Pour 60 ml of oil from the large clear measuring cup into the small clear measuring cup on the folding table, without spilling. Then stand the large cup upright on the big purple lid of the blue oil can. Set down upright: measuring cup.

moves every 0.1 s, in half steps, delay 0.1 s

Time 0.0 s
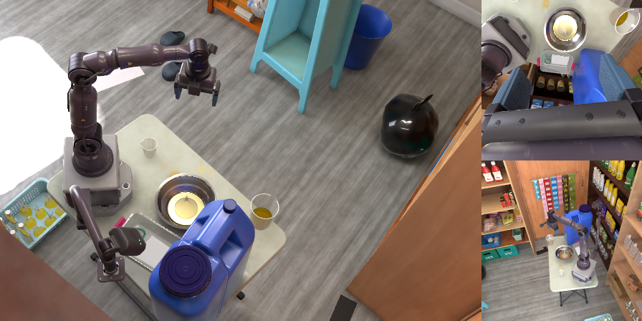C557 R506803498502600501599498483094e432770488

hold
R500500500500472500500
R500500500498428499500
R500500500498398499500
R500500500498390499500
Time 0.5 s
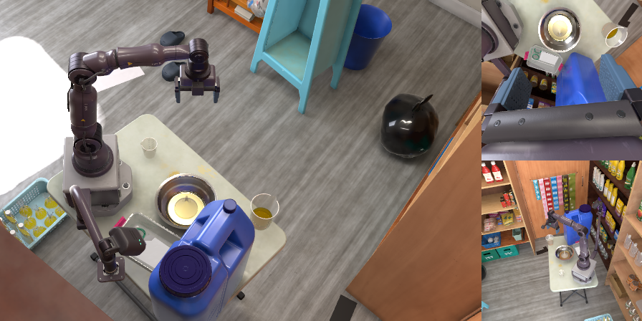C557 R506803498502600501598498517094e432770488

R500500500498390499500
R500500500498390499500
R500500500498390499500
R500500500498390501500
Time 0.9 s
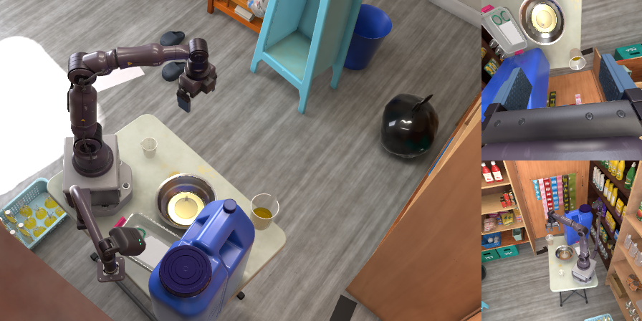C557 R506803498502600501555498584094e432770488

R500500500498390501500
R500500500498390499500
R500500500499390498500
R500500500498390499500
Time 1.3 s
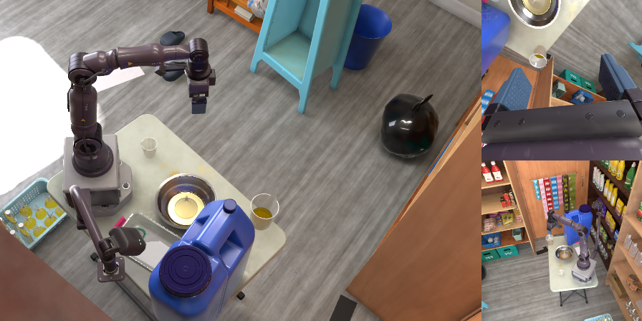C557 R506803498502600501476499597094e432770489

R500500500498390499500
R500500500498390499500
R500500500498390499500
R500500500498390499500
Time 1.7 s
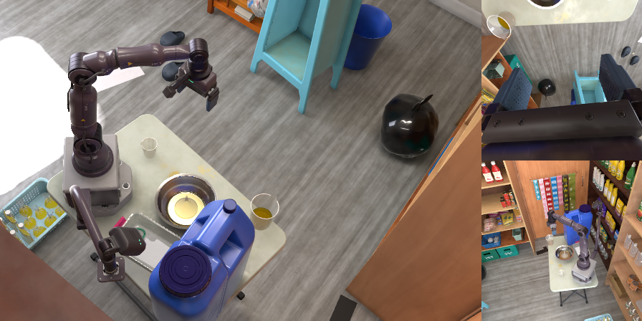C557 R506803498502600501413501549094e432770488

R500500500498390499500
R500500500498392499500
R517508493495420495500
R542520487491462488500
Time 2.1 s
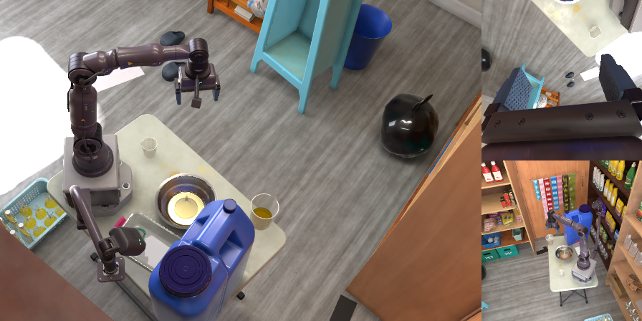C557 R506803498502600501404502472094e432770488

R566532476488488480500
R583540469485496475500
R591546463481496474500
R593548460480494472500
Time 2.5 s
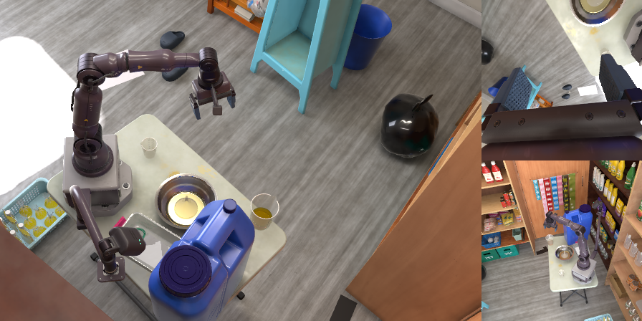C557 R521810493517598492409513461094e437771489

R590550459480490472500
R590552459479486475500
R588554458477484477500
R584558459476482480500
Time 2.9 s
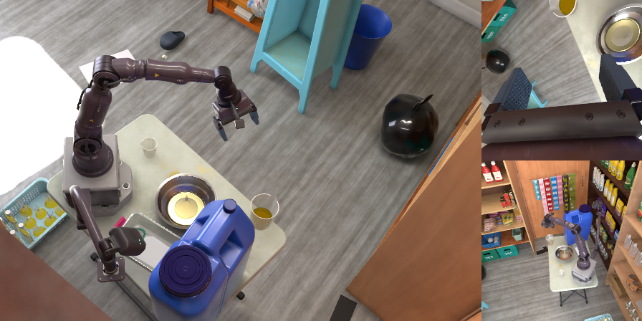C557 R541821484536591480416522450094e447773490

R576564461476478482500
R573570464479474485500
R565578466480472489500
R558584468479470491500
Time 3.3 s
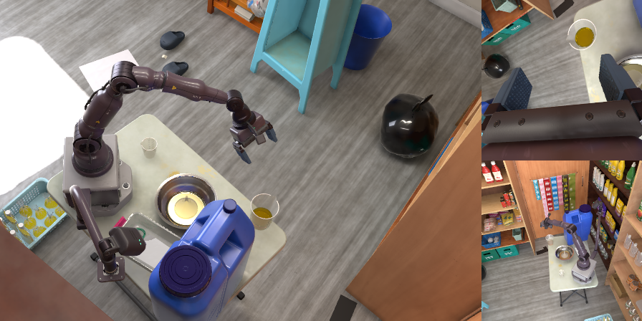C557 R557835476550582473429522433094e458777490

R547590473482468495500
R537596476483468498500
R526600481486468502500
R514604484487468506500
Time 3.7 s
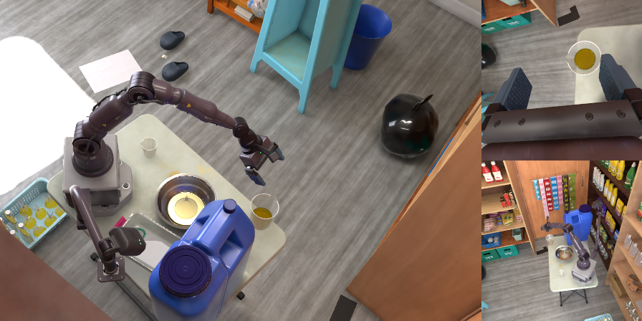C557 R566852471558577475445514418094e470784488

R504606484490470509500
R495606489491470511500
R489596491493474512500
R486580493495480512500
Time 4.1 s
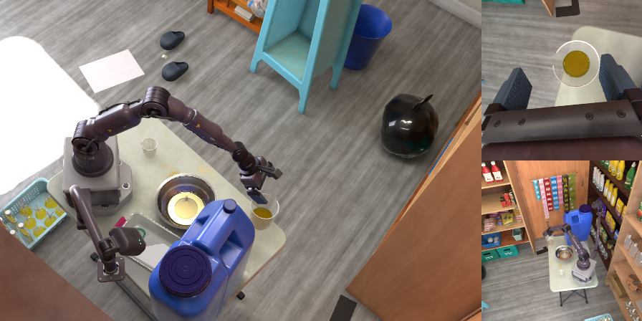C557 R567878468558580483467503406094e479792483

R488550495498486507500
R495522497
hold
hold
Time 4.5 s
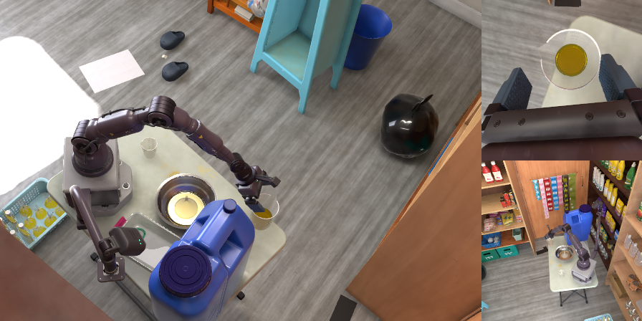C557 R566887467556582486475500403094e483796479

R499500498
R496508493
R492520488
R489534489
R486544493
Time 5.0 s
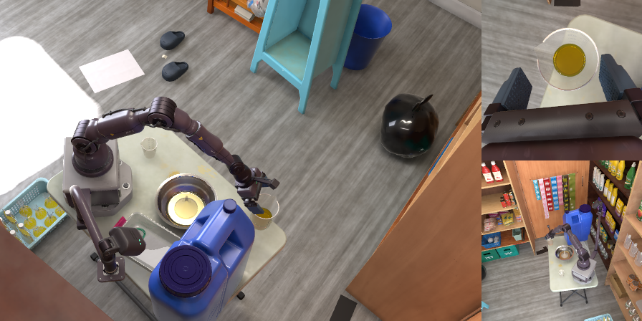C557 R565889465556582486475500403094e484797479

R489552499
R496554501
R508548498
R515538496
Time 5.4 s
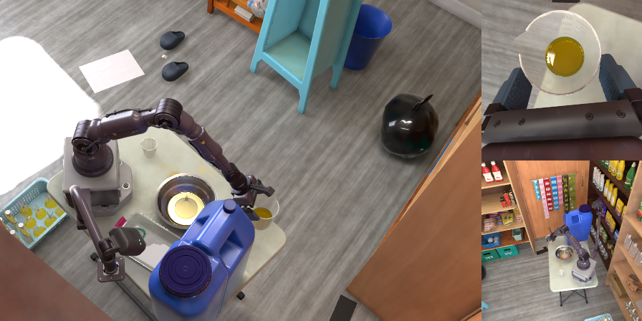C557 R563899465556582486475500403094e488802482

R517528495
R514520496
hold
hold
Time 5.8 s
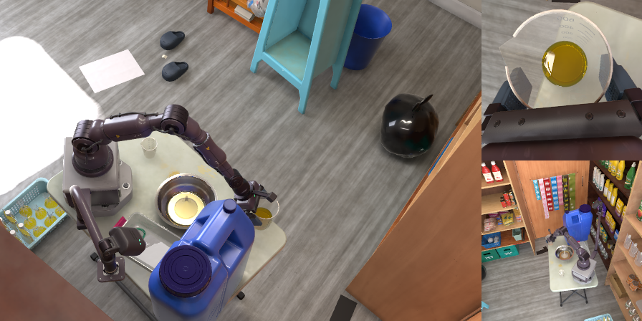C557 R566906464556582486475500403094e492809481

hold
R500500500500500500492
hold
R500500500500500500492
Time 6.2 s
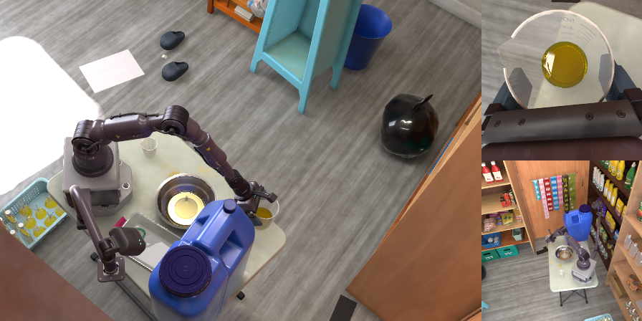C557 R566906464556582486475500403088e492809481

hold
hold
hold
R500500500500500500492
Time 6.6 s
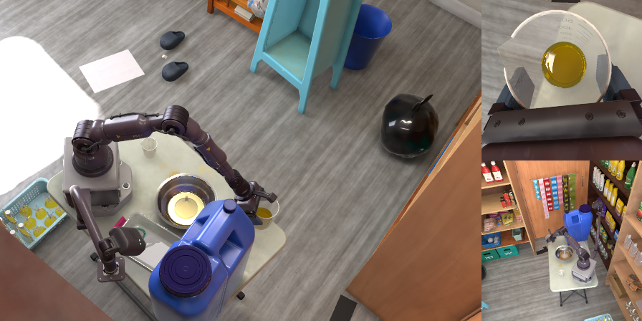C557 R566906464556582486475500403086e492809481

hold
hold
R500478500
R498452501
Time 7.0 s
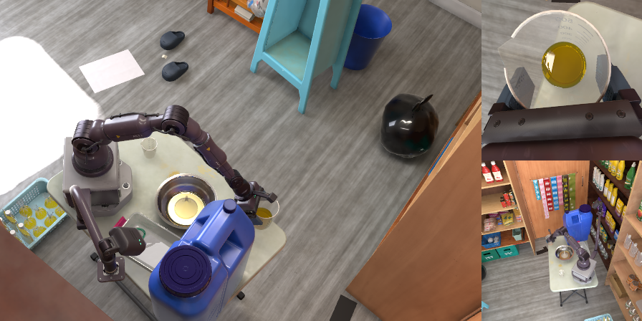C557 R566906464556582486475500403086e492809482

R493424504500504500500
R483412513498510501500
R462422527499522502500
R441442541499532502500
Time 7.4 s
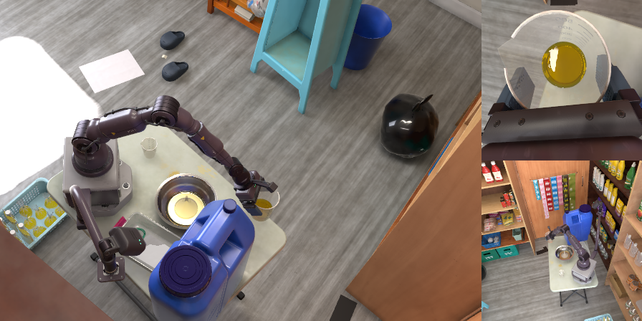C557 R564890466555582482470499405086e485799481

R432456547499538502500e451458611
R430460548499538502500
R430468548499538502500
R430478548499538504500
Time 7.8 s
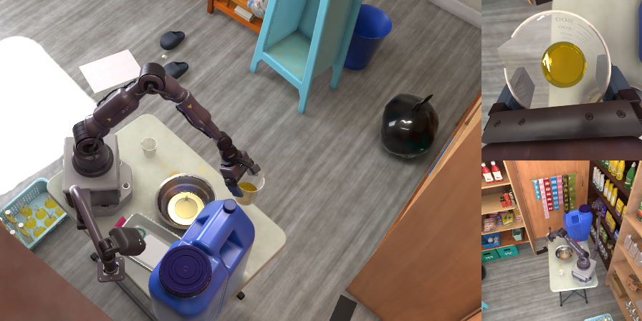C557 R549880475546583468446498416086e475789501

R433488549498538507500
R435496551498538507500
R435498551498538507500
R435498551498538509500
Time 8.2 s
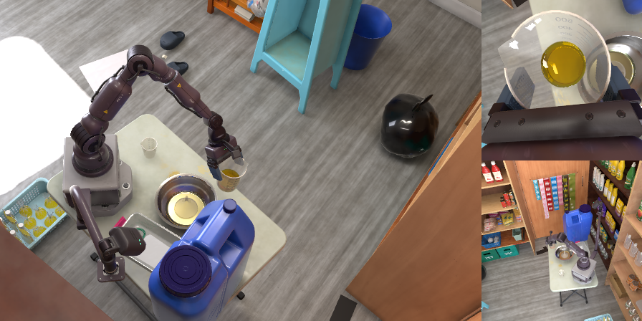C557 R534878486532584456425494434086e465786514

R437500550498538509500
R441502549501538510500
R443502551501538510500
R444502552501536512500
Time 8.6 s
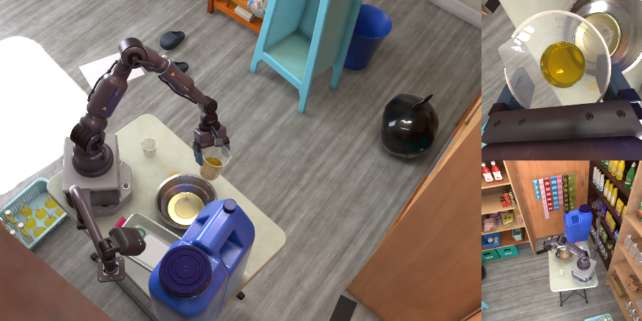C557 R521878496513586450410488457086e459786520

R443504551503536512500
R445504550503536512500e490506517
R447504550503536512500e492506517
R449504549506536513500e497506511
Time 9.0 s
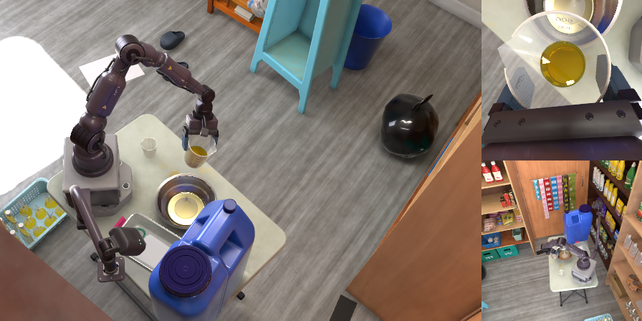C557 R509879507492587451403481482086e457787524

R451506548508536512500
R453508548508536512500
R454508545508534512500
R456508545509534512500
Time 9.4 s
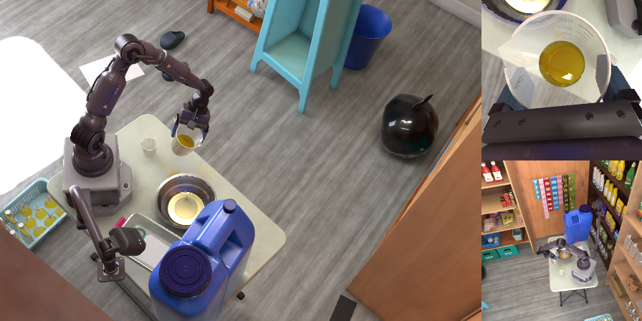C557 R498880517472587460404472507086e457788526

R456510545511536511500
R458512543511536511500
R461514540513534509500
R463514539515532508500
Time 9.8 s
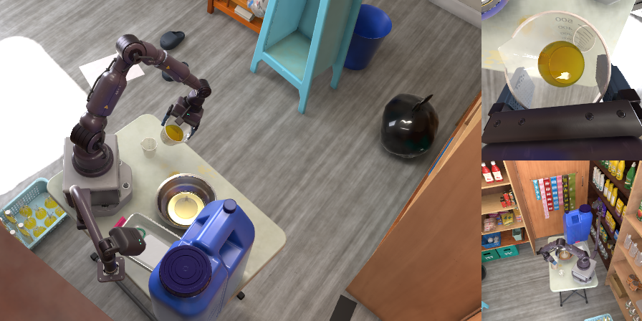C557 R489883527456587477411463529086e457788526

R463514539515532510500
R465516539515534510500
R464518537517534508500e502500499
R466520534518532505500
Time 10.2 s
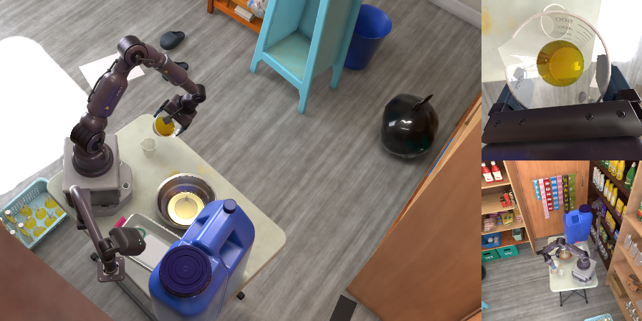C557 R481886535447585499424453545086e459788524

R467522530518532504500
R468522527518532504500
R469522529520532505500
R470522527520530505500
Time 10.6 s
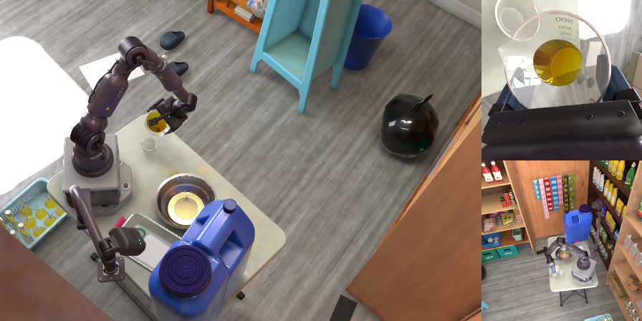C557 R473891542447582523437445555086e460788523

R475520521515526502500
R481514515511520501500
R490506509
hold
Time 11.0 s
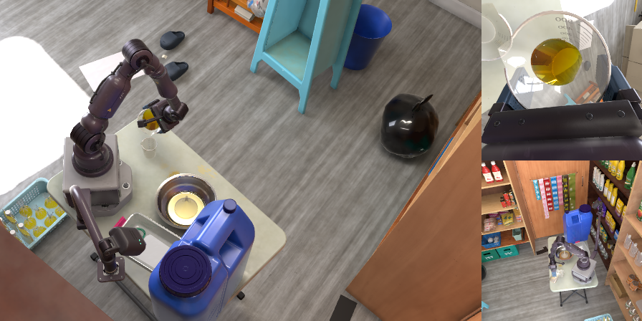C557 R469895546451578540449438559086e462789522

R500498500501500502500
hold
hold
hold
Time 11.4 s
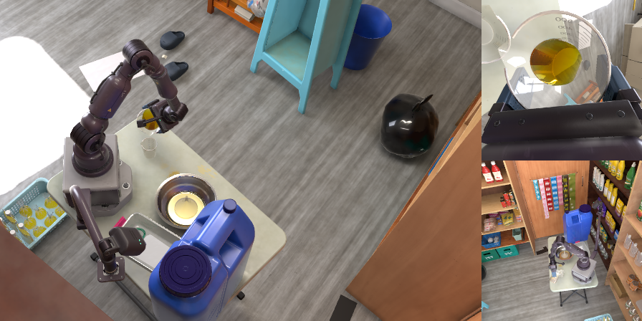C557 R468895546451577540449437559086e463789522

R500500500
hold
hold
hold
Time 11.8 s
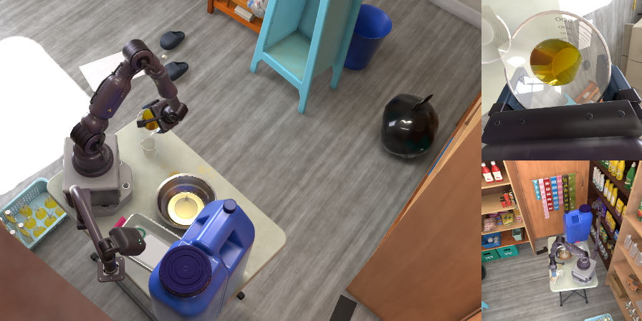C557 R468895546451577540449437559086e463789522

hold
hold
hold
hold
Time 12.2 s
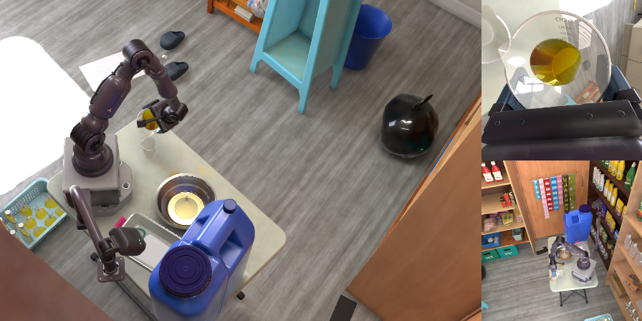C557 R468895546451577540449437559086e463789522

R499502498514500498500
R500506494527500499500
R499508490531500500500
R499504488529500500500
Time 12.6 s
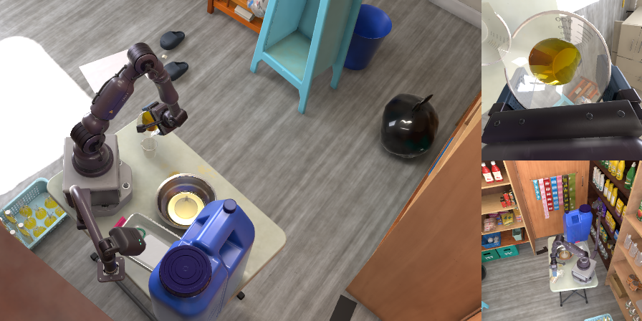C557 R469896545451572550449431551086e466790520

R500498492523500500500
R501494496516500500500
R499494496510500499500
hold
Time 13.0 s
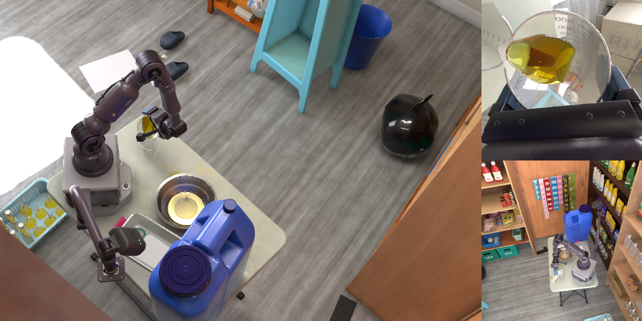C557 R468896544452564560449424539086e472793516

R499498498504500501500
R501498498504500501500
R502498499504500501500
R500496500
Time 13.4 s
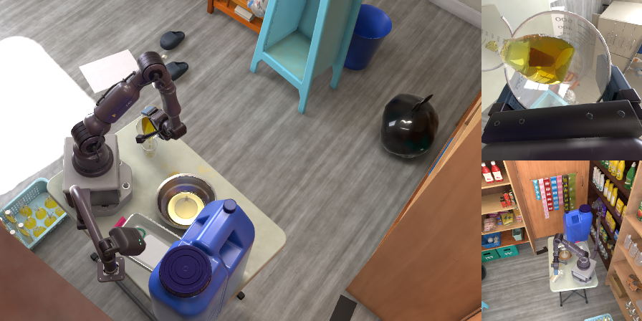C557 R468896543451562562449422537086e473793515

R500496500504500501500
R499496498e501502504
R499498498504500499500
R499498498504500499500
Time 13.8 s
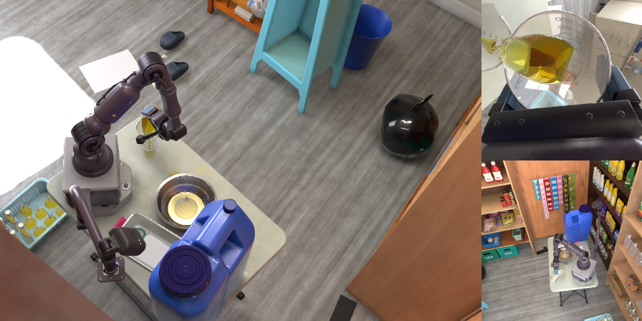C557 R468895543451560563449421535086e473793515

R500498500504500501500
R500496500504500501500
R501496498504500499500
R499498498504500499500
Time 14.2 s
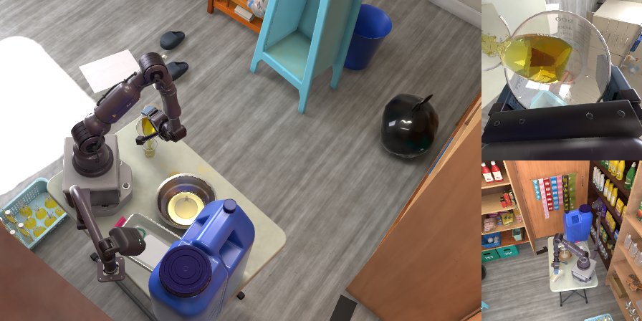C557 R468895543451558565449421533086e474793515

R499498498504500501500
R499498498504500501500
hold
hold
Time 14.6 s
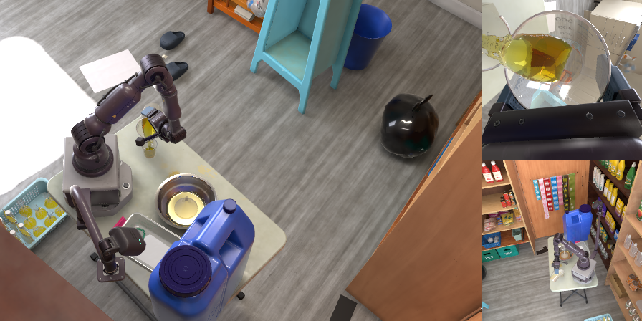C557 R468894542451556567449420531086e475794514

hold
hold
hold
hold
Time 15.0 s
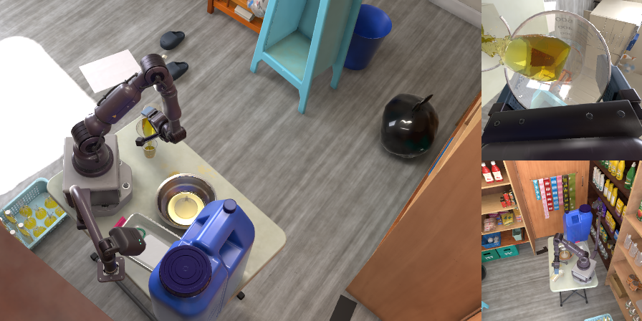C557 R468894542451556567449420530086e475794514

hold
hold
hold
hold
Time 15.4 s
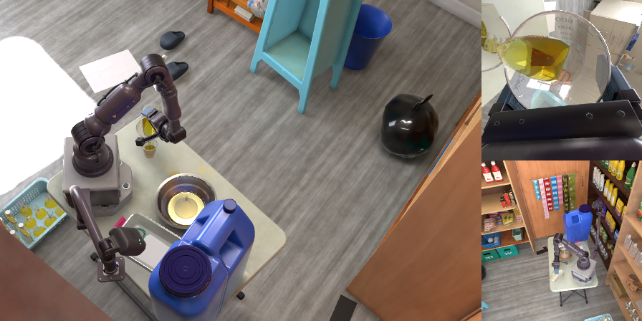C557 R468894542451556567449420530086e475794514

hold
hold
hold
hold
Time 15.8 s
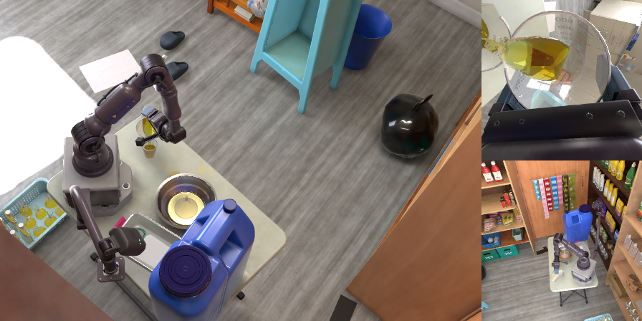C557 R468894542451556567449420530086e475794514

hold
hold
hold
hold
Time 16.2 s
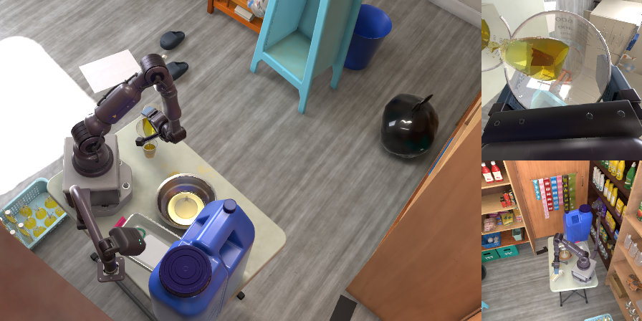C557 R468894542451556567449420530086e475794514

hold
R501500502498500501500
R501506504487500499500
R500512508475500500500
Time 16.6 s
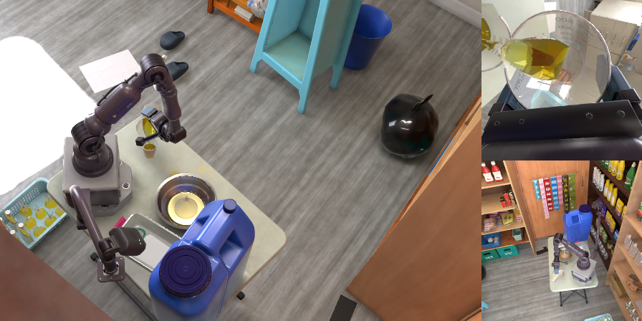C557 R468895543451557566449420532086e475794514

R501514510467500501500
R500514508463500502500
R500508508463500502500
R502496508465500499500
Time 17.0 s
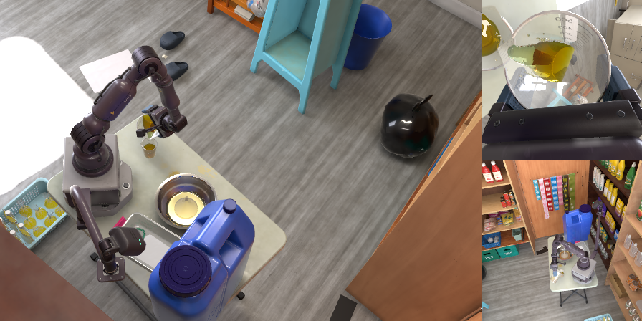C557 R468898544451572549449430551086e469792519

R501466498465498499500
R504436484463496500500
R507420471463492500500
R510418460465488499500
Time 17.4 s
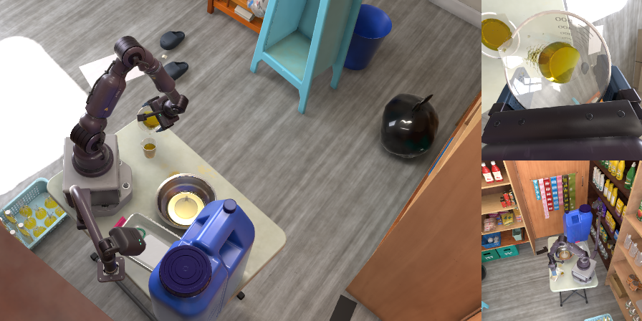C557 R469888543451583527447447566085e457785520

R511416449466484499500e447466471
R511416441466482499500
R514416430468480498500
R517416423472480497500
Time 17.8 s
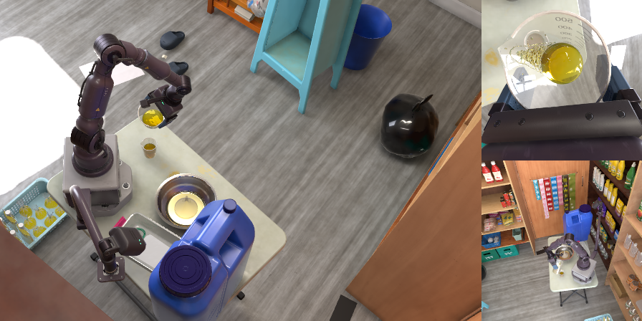C557 R472870532451587499438466571085e445777513

R517418417474482497500
R518420414474482497500
R518422412476482496500
R519426410478482496500
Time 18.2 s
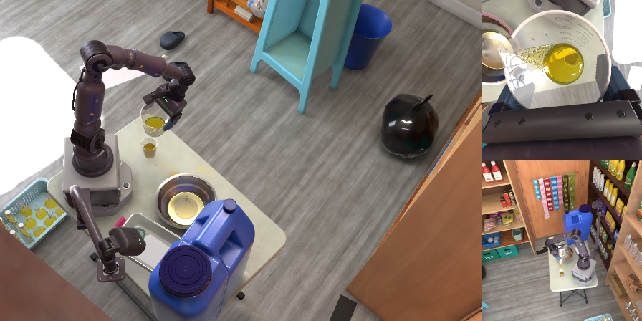C557 R476853514457587476427482566085e438772502

R519428408482484495500
R518430406482484496500
R520432406484484496500
R520434406487484497500
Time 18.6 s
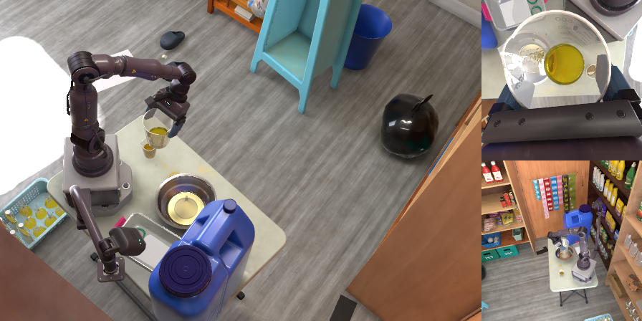C557 R480838494464585460419494559086e432770490

R520434404489484497500
R520436404491484498500
R520438404494484500500
R519440402496484501500e486504473
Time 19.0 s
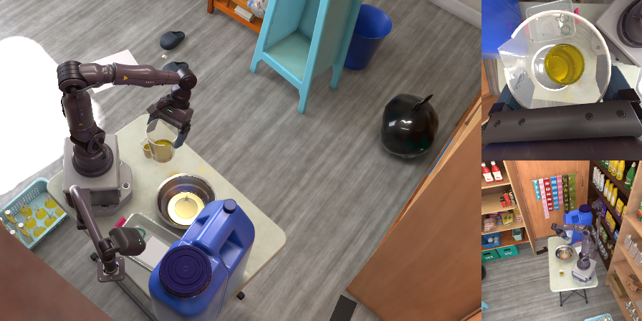C557 R485824474472583451413500550086e427770481

R519442402498484501500
R521444403500484500500
R521446401500486500500
R520448399499484502500
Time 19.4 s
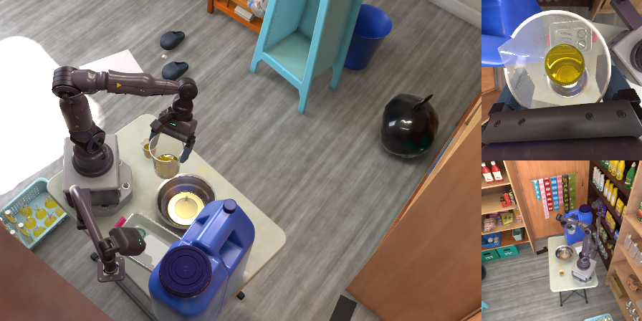C557 R489812453478582448408501540086e425771477

R520448399499484502500
R522450399500484500500
R522452399500482500500
R522454399498482501500
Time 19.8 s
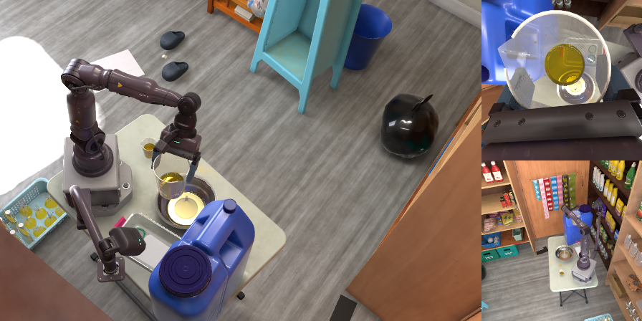C557 R494801432484583446404500529086e430770483

R523456401498484501500
R522462405498484501500
R523468403498482501500
R526470396498480501500
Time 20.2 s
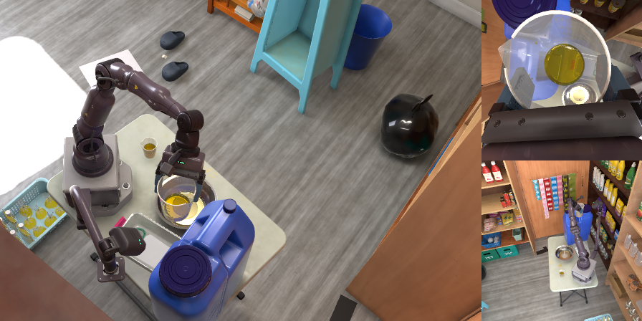C557 R498793414489582445402500520086e450774490

R527474391498480501500
R525480392498480501500
R523492401500484500500
R518506414500488500500
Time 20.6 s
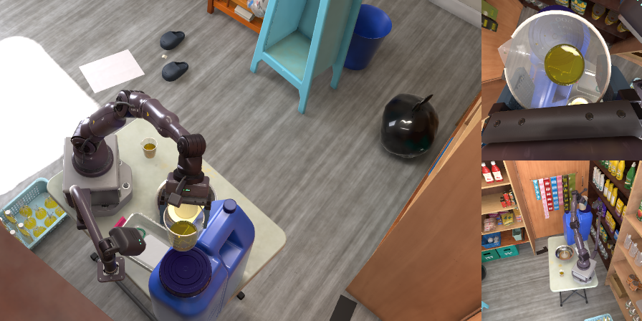C557 R503787392496582443400500507086e464782473

R514518430500490500500
R509528456
R505532480499496498500
R501518496
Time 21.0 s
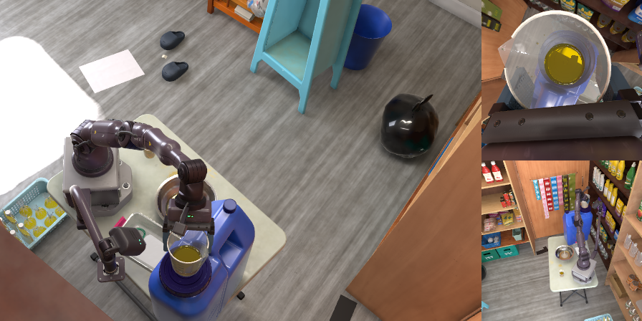C557 R506791377500582443400500500086e467792454

R499506498500500500500
hold
hold
R500500500
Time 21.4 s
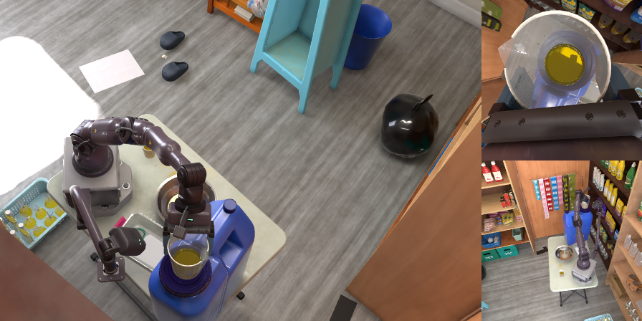C557 R506792376501582443400501499086e468790457

R498504499
R497506495
R497508495
R499512498
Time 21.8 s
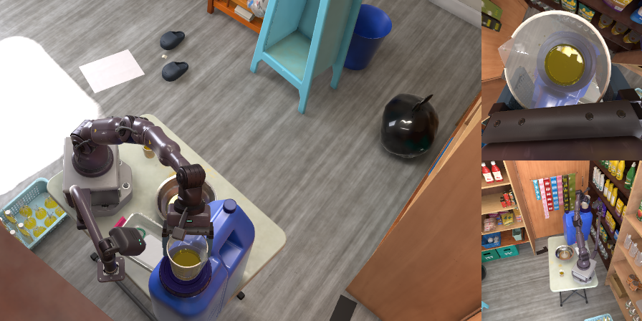C557 R506793376501582443400501499086e467790458

R500510500
R501510502
R500510500
R500500500
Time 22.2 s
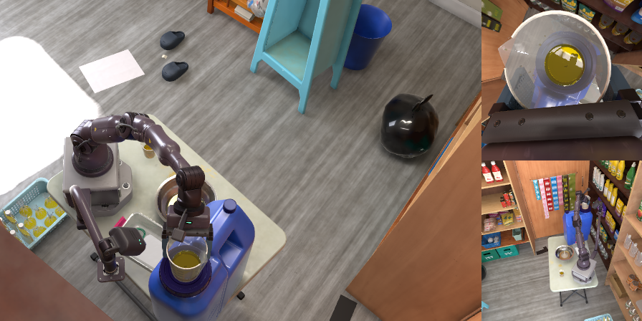C557 R506795376501581442400501499086e467789460

hold
hold
hold
hold
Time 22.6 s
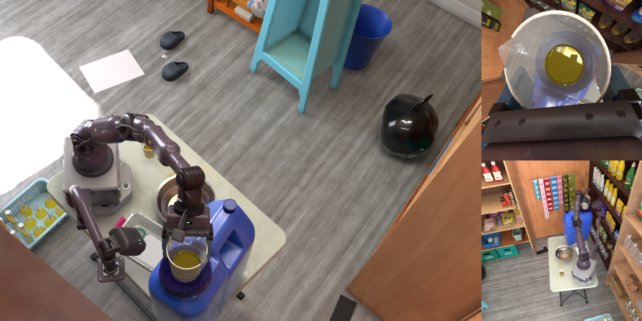C557 R506795376501582443400501499086e468789459

hold
R500500500500500500510
hold
hold
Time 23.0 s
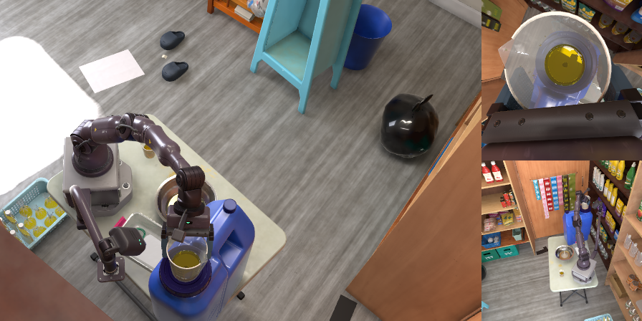C557 R506795376501582443400501499094e468789459

hold
R501498502
R499482513
R499464527
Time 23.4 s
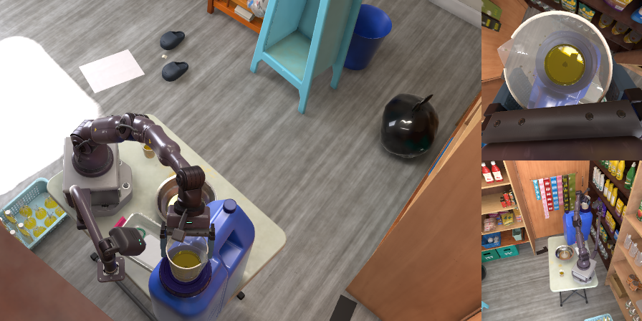C557 R506795376501582443400501499094e468789459

R498452548
R499448566
R500452583
R499458587
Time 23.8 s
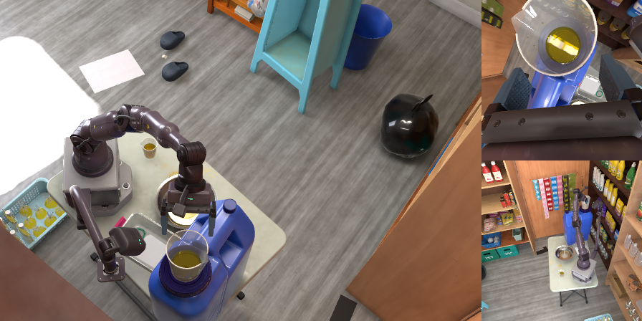C557 R506784388501582442400501499094e466786464

R498468577
R499476558
R500488531
R499496511
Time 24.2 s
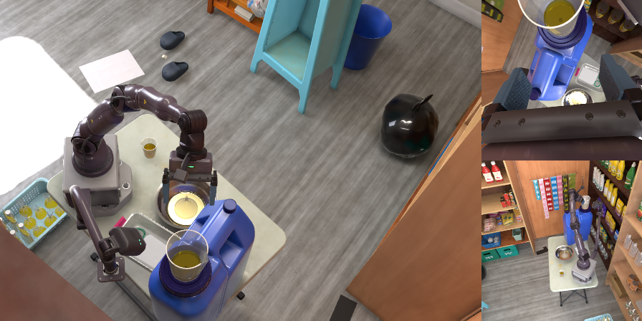C557 R505777403501582442400501499094e462780475

hold
hold
hold
hold
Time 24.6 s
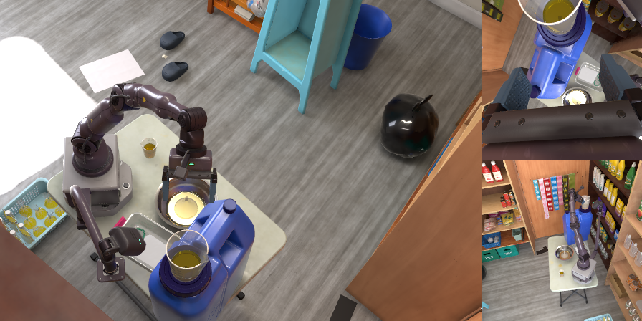C557 R505777403501582443400501499094e461780476

hold
hold
hold
hold
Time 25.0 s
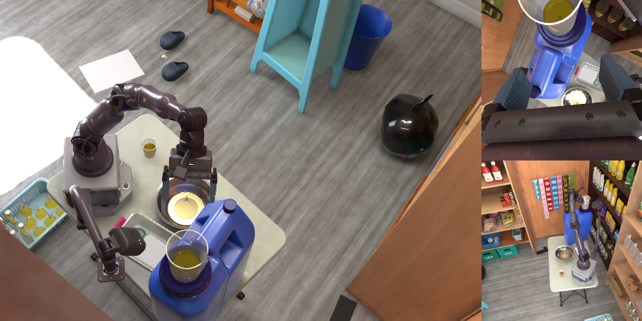C557 R505777403501582443400501499094e461780476

hold
hold
hold
hold
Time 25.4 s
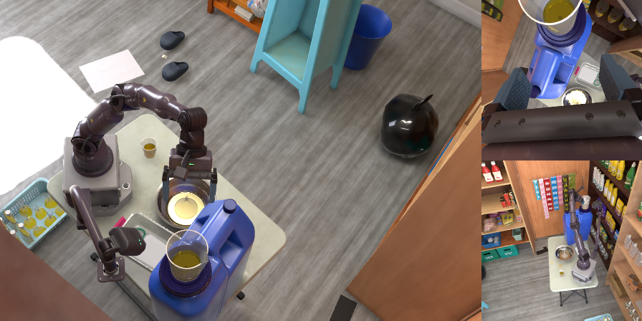C557 R505777403501582443400501499094e461780476

hold
hold
hold
hold
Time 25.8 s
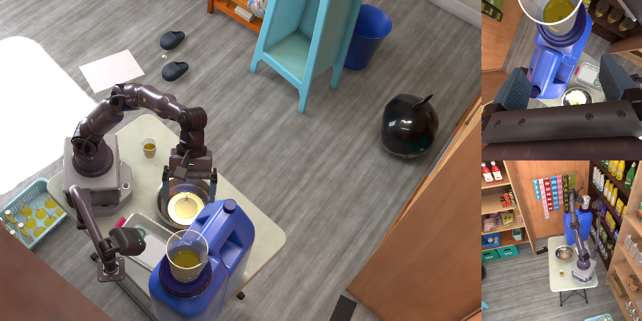C557 R505777403501582443400501499094e461780476

done
